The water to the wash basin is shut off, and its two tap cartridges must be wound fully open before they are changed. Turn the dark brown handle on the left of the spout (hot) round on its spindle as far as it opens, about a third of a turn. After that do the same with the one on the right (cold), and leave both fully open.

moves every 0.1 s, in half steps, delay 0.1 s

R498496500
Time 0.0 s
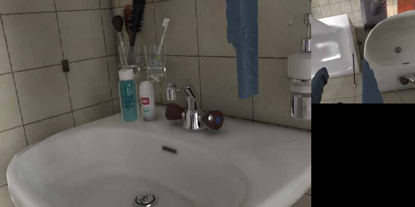C515 R533529351501600500431501572116e486416337

R498496504500498498500
R498496520500492496500
R499494544497484492500
R500492572495472487500
R497492601494462481500
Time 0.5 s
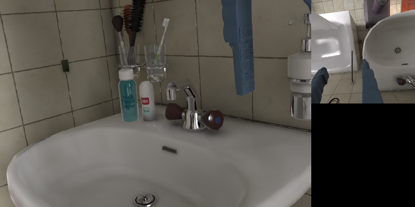C515 R533529358505600498425505566116e485416341

R490490626493452477500
R479490643493444475500
R469488656493438471500
R453488662493434469500
R438488666492430467500e387504607
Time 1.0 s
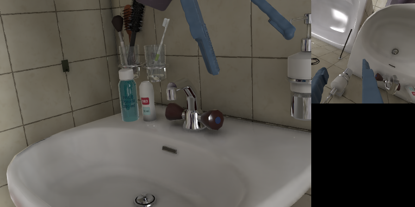C515 R528527395529596498406529521116e469414368

R429486663494430466500e378508596
R422486647497434468500e380512578
R416484634497436470500e384514561
R418484616497440474500e396514542
R424488593496448478500
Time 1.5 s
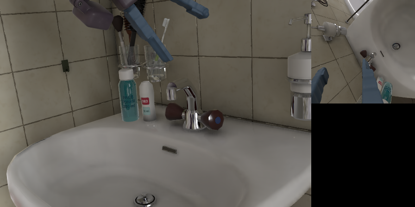C515 R507524435552584517425555462116e436417393

R435488571498458482500
R448488556498468486500
R465492532499478492500
R481494514502488496500
hold
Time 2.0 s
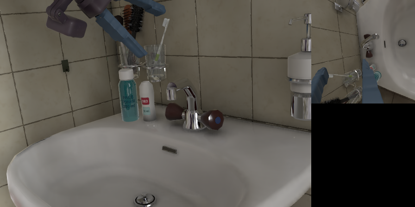C515 R493522451556576532449563441116e416420399

hold
hold
R500496498
hold
R500494496
hold
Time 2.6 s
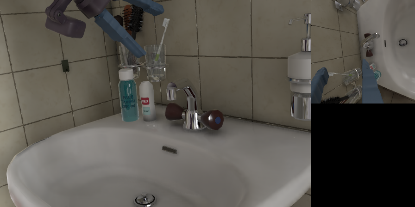C515 R493522451556576533449563441116e417420398

hold
R500496498
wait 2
R500500498
R500510498e500516502
R500524498e500530500
R500536496e502540500
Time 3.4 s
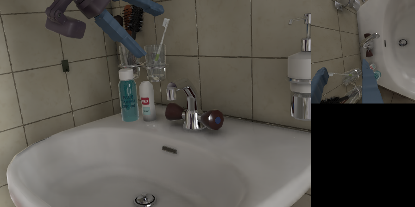C515 R493524451556576533449563441116e416423398

R500546496e502546504
R498542498e500544504
R498536498e500540502
R500534498e502538500
R500538498e502542502
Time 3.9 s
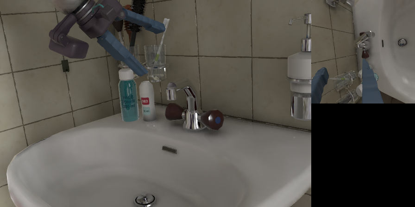C515 R493535451556576533449563441116e416434399

R500534498e502540500
R500534498e502540500
R500536498e502542500
R500540498e502544502
R500540496e502542502
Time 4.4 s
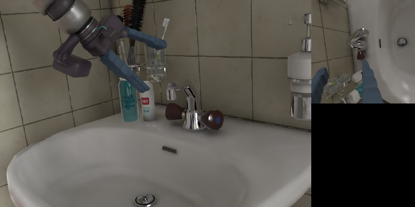C515 R493545451556576533449563441116e416443399

R500532496e502536500
R500530498e502536500
R500534498e502540502
R500536498e500540502
R500532498e502536500
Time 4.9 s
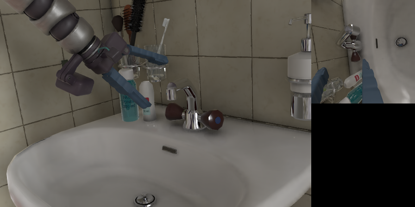C515 R493557451556576533449563441116e416456399

R500524498e502530496
R500510498e502518496
hold
hold
hold
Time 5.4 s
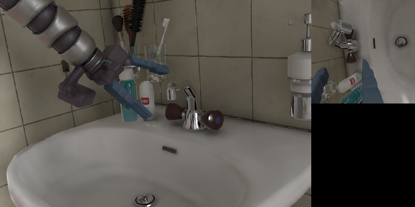C515 R493561451556576533449563441116e417460398

hold
R500500500500500500480
R511506507
R524512517502502498463
R537520528504502498500
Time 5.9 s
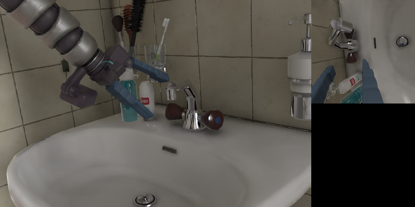C515 R495563453556576532449563441088e418461399

R544524535506500497494
R542522532506500495500
R535520522508500495497
R524518517
R517514512506498497496
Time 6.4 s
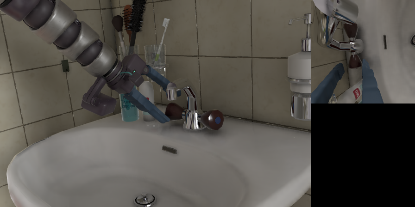C515 R505569461559574534450566444068e425471404

R513508509
R511502505
hold
hold
R500494500500500500481
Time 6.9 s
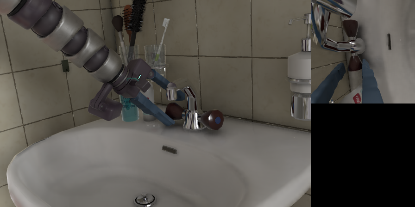C515 R507572463559572536451567445064e428475405

hold
hold
hold
hold
hold
R500494500494500505490
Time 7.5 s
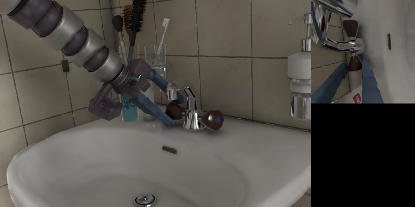C515 R508572463559573535451567444053e428475405

R500494498487498509500
R498494498481496514500
R498492498478496517500
R498492498476496519500
R498492498474496521500
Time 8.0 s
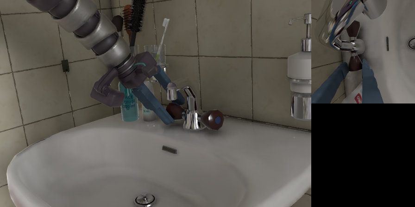C515 R507571462549584523445550433053e438469406

R496490498474494521500
R496490500476496521500
R498492502478496519500
R498492502482496516500e530544535
R498494500485496512500
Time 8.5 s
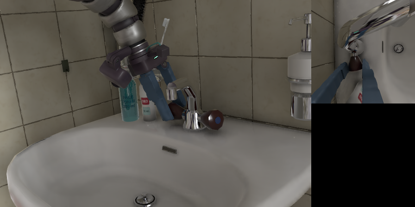C515 R507569460532595501441520422053e451473412

R494494501491498507500
R494494497492498505518
R491494495
R491494495500500498500
R496498496507500493500
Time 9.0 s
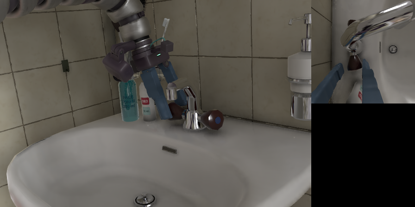C515 R505568460527596495441512420071e453479417

R498500498515502490500
R498504496519502488500
R498502498522502483500
R500506500528504481500
R504504502532506478500
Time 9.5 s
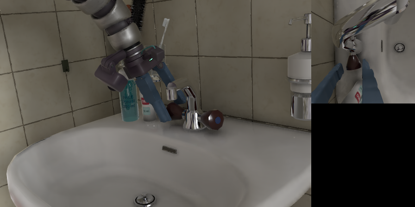C515 R505569460538592509442532425071e447470411

R504506502532506478494
R505504506534504478500
R509504507534504476476
R511498507524502483500e445540498
R506500503
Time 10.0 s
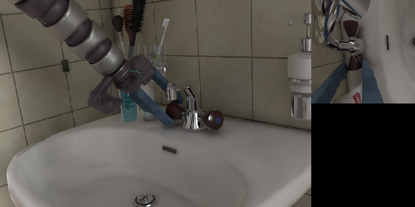C515 R507571462557576532449563441053e433470405

R502496502494500505500
R500496500483498514500
R500494498474496521500
R500494498470496523490
R500494498472496523500
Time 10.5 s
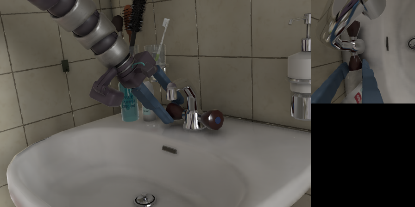C515 R507570462549584522445550433052e438468406

R500494500472496523500
R500494500474496521500
R500496500480496518500
R502496500484498516500
R500496500485498514500
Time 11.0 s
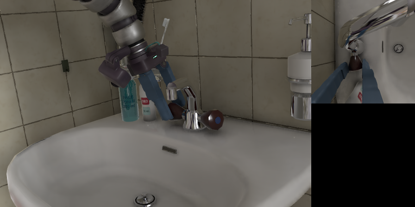C515 R506568460533595502441522422052e449472413

R498496498489498509500
R496496496495500507518
R493496493496500504500
R495496492500500500500
R497498494508500495500
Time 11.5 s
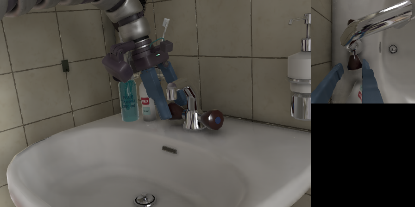C515 R505568460527596495441512420070e453479417

R498500496515502490500
R498502496519502488500
R498502500522504483500
R500506500528504481500
R502504504532504478500
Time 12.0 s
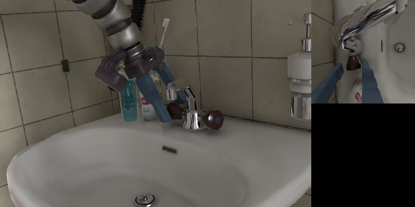C515 R505569460538592509442532425071e447470410

R504504502532504478494
R505506506532504478500
R509504507532504478480
R509498507524504483500e443540498
R506498503
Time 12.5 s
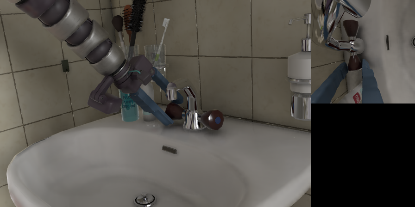C515 R507571462558575533450564442053e430472405

R502496500496500504500
R500494500483498514500
R500494498474496521500
R500494498471496525490
R500492498471496525500
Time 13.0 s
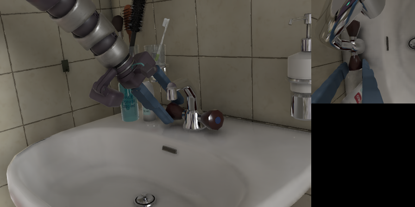C515 R507570462550584523446550433053e438468406

R500492498472496523500
R500494500476496521500
R502494500480496518500
R502496500484498516500
R500496498483498514500
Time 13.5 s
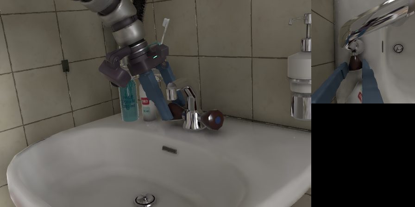C515 R506568461532595502441521422053e449473413

R498496496489498509500
R495496494494498505518
R493496493
R495496494500500500500
R496496496510502495500
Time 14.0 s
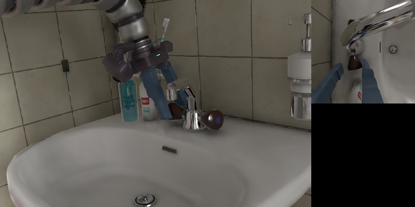C515 R505568460527596495442513420071e452479417

R498500496515502490500
R498502496519502488500
R500502500522504483500
R500506500528504479500
R502504502532504476500
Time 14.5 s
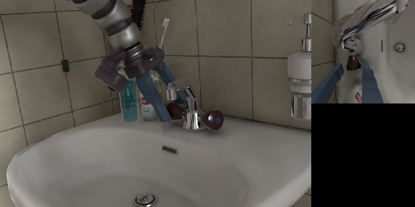C515 R505569460539592510442532425071e447470410

R502506502532504478494
R507506505532504478500e438524489
R509504507534504478480
R513500507528504483500
R510500499
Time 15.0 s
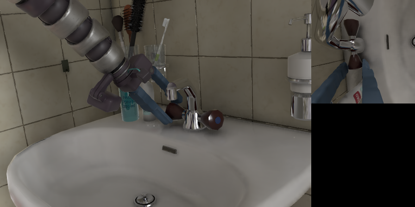C515 R506571463557575533450564442053e430473405

R508498497494500505500
R506496495480498516500
R505496493472498521500
R505496493470496523490
R504494496472496523500
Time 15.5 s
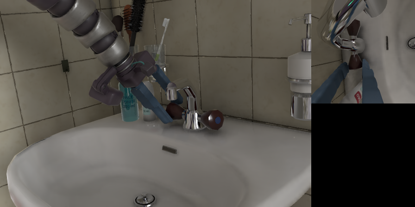C515 R506570462549584522446549432052e438468406

R504494496472496523500
R506496495476498519500
R508496495480498516500
R508498497483498514500
R506498497485500512500
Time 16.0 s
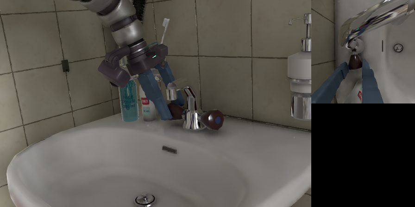C515 R506568461533594503442522422053e450473412

R506496495481498512500
R506496495481498512500
R506498495489498509500
hold
R506500497
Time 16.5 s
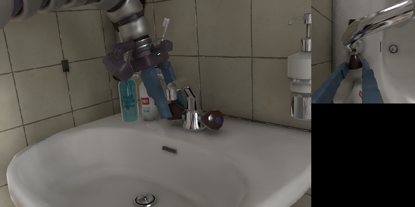C515 R506568461527596495441512420052e454480416

hold
hold
R504500496496498502500
R501498492494498503521
hold
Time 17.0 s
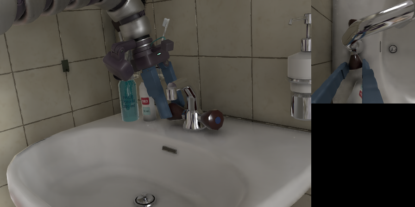C515 R506568461526596494441511420052e455482417

hold
hold
hold
R495492494
R493486493502500500500
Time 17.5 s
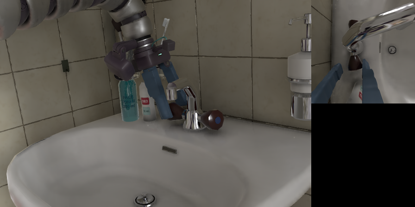C515 R506568460525597492442509419073e455483417

R487468493508502497500
R481448496514502496497
R475418497522500496500
R477402496526500499500
R481392492529498505500
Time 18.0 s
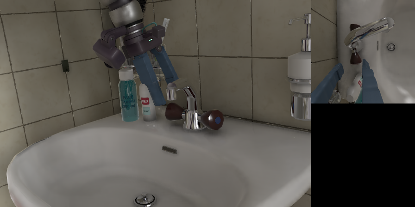C515 R501555459528596504442521421070e449467410

R489398489527496511500
R500412484528492517500
R512434477527488523500
R521456468523484526500
R530468461523486526500
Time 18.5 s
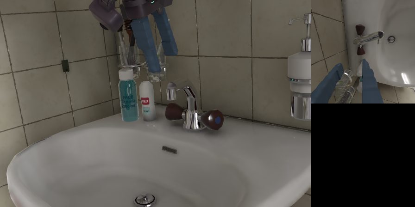C515 R501533455513594530443532424070e452446389

R542480445519494524500
R553490432513502523500
R557498433505516513500
R556508438495530507500
R548518446490536501500
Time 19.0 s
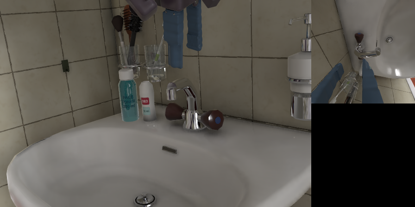C515 R515530439498591542435531430070e471449371

R546530457488534501500
R540552465495526507500
R537574474503518512500e547544489
R527580485509508513500e553556486
R514566496513498513500
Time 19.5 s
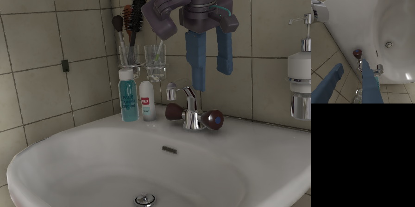C515 R526544430500592539418522447070e478455368

R504550502511494511500
R502530502509496507500
R498514500
R496504500
hold
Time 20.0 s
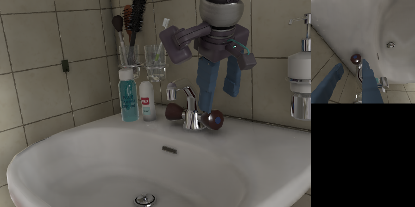C515 R528555430492589545418520446070e486466365

hold
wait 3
R496498500
hold
hold
hold
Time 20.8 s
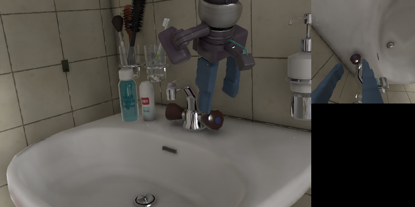C515 R528555430492589545418520446070e486466366

R499510506498500504500
R498524514497500506500
R496536521495500509500
R496532523495502511497
R496536521495502509500
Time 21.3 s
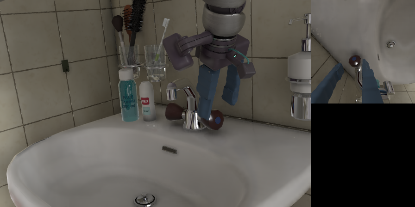C515 R527562434486590542417513446067e489476373

R496528519495502507497
R497518512
R501506508500500502500
R498500502
hold
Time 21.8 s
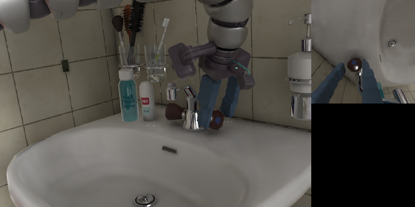C515 R527567437483590540416508446064e491483377

hold
R498498498500500500481
hold
hold
R496496496
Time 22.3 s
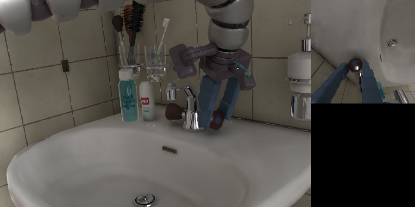C515 R528568438483590540416508446053e492484377

hold
hold
R502500500507500487490e479480492
R504504502514498476500e461466478
R506506503517496470500e458468464
R506506501517498470500
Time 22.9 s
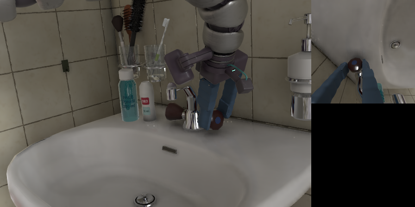C515 R528568438491589545418519446052e487480375

R506506501517498470500
R506506501517496472500
R506506503519496472500
R507506505517496474500
R502504502510498483500
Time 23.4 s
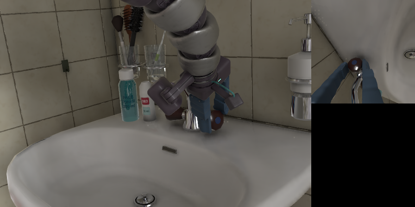C515 R529570438514578561431551449052e481475359

R500502500503500494519
R498502498502500498500
R496502496500500502500
R493494491491502513500
R491490489483504524500
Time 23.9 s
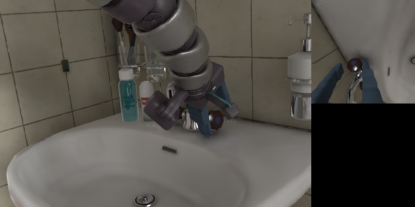C515 R529571439519574565436560451071e481478353

R489488495479504530500
R494486497481504532500
R494484499481504532500
R496486496479504532493e527522563
R496488500483504528500e532530553
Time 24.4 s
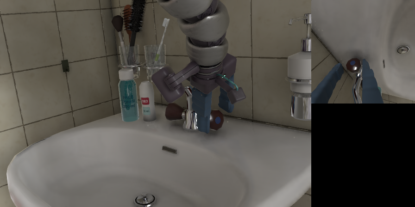C515 R528569437500586551422532447071e484474367

R500492502484504524500e535540542
R498492504488502519481e536548534
R501494506495500513500e526544519
R504498504502500502500
R504504502509498487500e483484490
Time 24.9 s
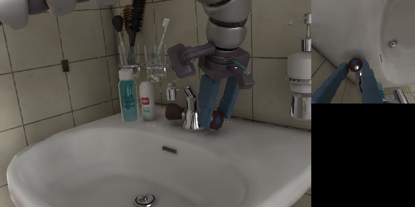C515 R528567438484590540416509446052e491482377

R504508504516496476500e467470475
R504510504519496472500e461474460
R504510504519496470490e469480451
R504510504517496470500
R506510503517496472500
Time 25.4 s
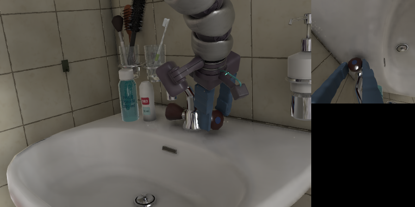C515 R528569438501585552422534447052e484475368

R506510503517496472500
R507508505515496474500
R502506504508498485500
R500504502504498496519
R498504500
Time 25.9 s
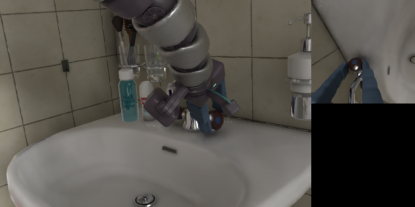C515 R529570438520573565436560452052e481478353

R494504499496500504500
R491494491490504515500
R491488489485504526500
R491488493481504532500
R494486497479504532500
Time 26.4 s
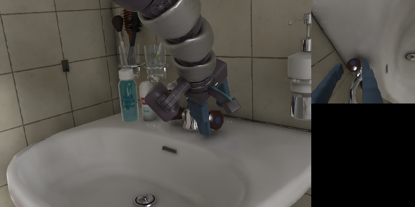C515 R528571437513579560430550449071e482475358

R494484499479504530500
R496486498481504530494e527524559
R498488502483504526500e534530553
R500490504486502524500e539546542
R498494504490502519480e533550529
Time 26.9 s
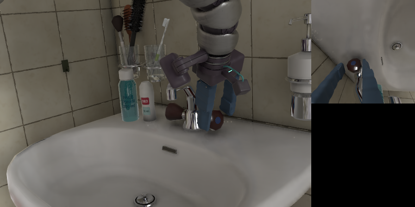C515 R527568437491589544418518446065e487477373

R502494504
R506496503504498496500
R504500502512496485500e482480484
R504504502517496476500e467472471
R504506504519496470500e461474460
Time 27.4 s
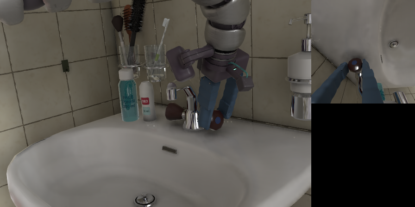C515 R528568438488590543417515446053e489480376

R504506504519496468490
R506506503517496470500
R506506501517496470500
R506506501517496472500
R504504504516496476500
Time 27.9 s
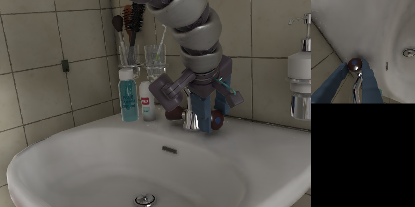C515 R529570438514579560430551449052e481476357

R502502502509496487500
R498502500504498496518
R496502498
R493500495495500507500
R491492491488502519500
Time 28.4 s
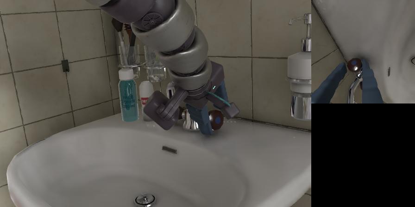C515 R529571439520573565437560452068e480478353

R491488491483504528500
R491488495479504532500
R492486497479504532500
R496486498481504530500e523510560
R496486498481504530494e530522557
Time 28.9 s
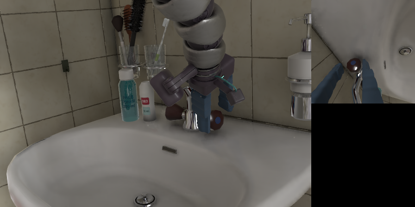C515 R528569437501586551422532447071e484474368

R498488500483504528500e538536550
R498490504486502524475e539548540
R500494504492502517500e533546525
R503496506
R502502502506498495500
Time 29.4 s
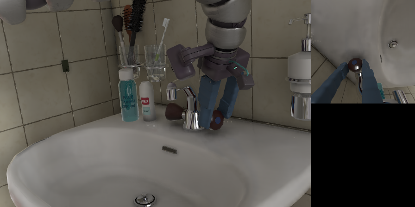C515 R528567437485590540416509446052e491481377

R504506504512498483500e476476483
R504508504515496474500
R505510506517496472490e470474463
R504510504517496472500e475484456
R505510506517496472500
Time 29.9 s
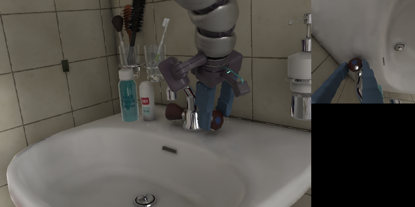C515 R528569438500586551422532446052e484474367

R505508506516496476500
R505506506512498483500
R505506506510498485500
R505506506509498487500
R505506508508498483500
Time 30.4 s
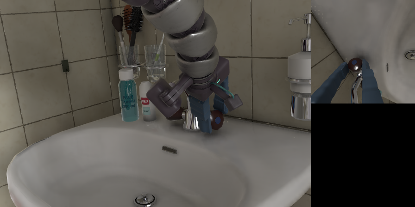C515 R529570438513578561431551449052e482474358

R505506508508498483500
R503504508507498487500
hold
hold
R500502504503498492500
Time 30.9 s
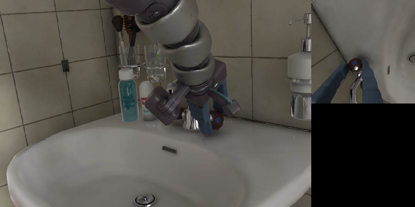C515 R529571438518575564434557451052e481476355

R498502504503498492520
hold
hold
hold
hold
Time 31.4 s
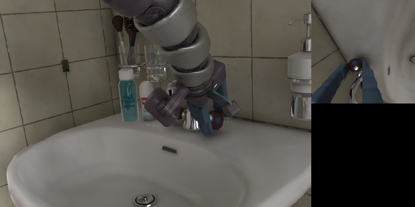C515 R530571438519574564435558452052e481476354

R498496500
hold
R495496494
R493494491
R490478483498500502500
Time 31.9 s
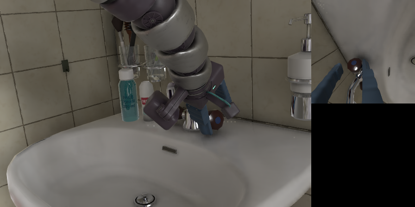C515 R529571438520573565437560452072e481477353

R489462473494502503508
R486446459492504505500
R480436450492504505515
R482428444494502505500
R482428446498498504507
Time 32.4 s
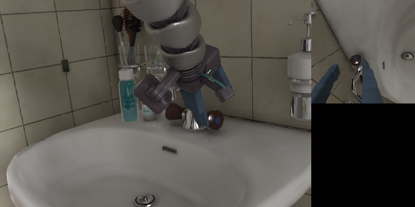C515 R526559428521577561434557451090e476461345

R483438452
R487448459500498504503
R493458471502498504500
R496472480
R497486490
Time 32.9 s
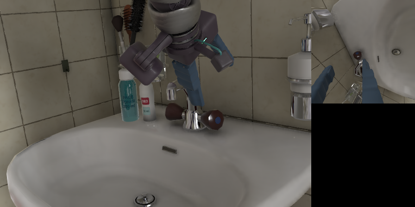C515 R522545417518577561433556451100e472452334

hold
hold
hold
hold
hold
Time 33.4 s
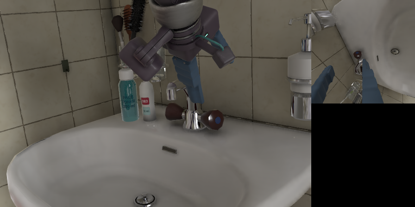C515 R522545416518577561433555450100e472452333

hold
hold
hold
hold
hold
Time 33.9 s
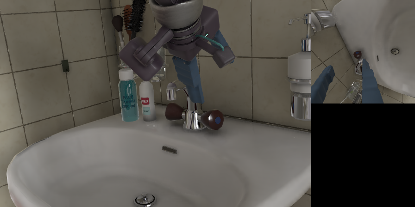C515 R522545416518577561433555450100e472452333

done
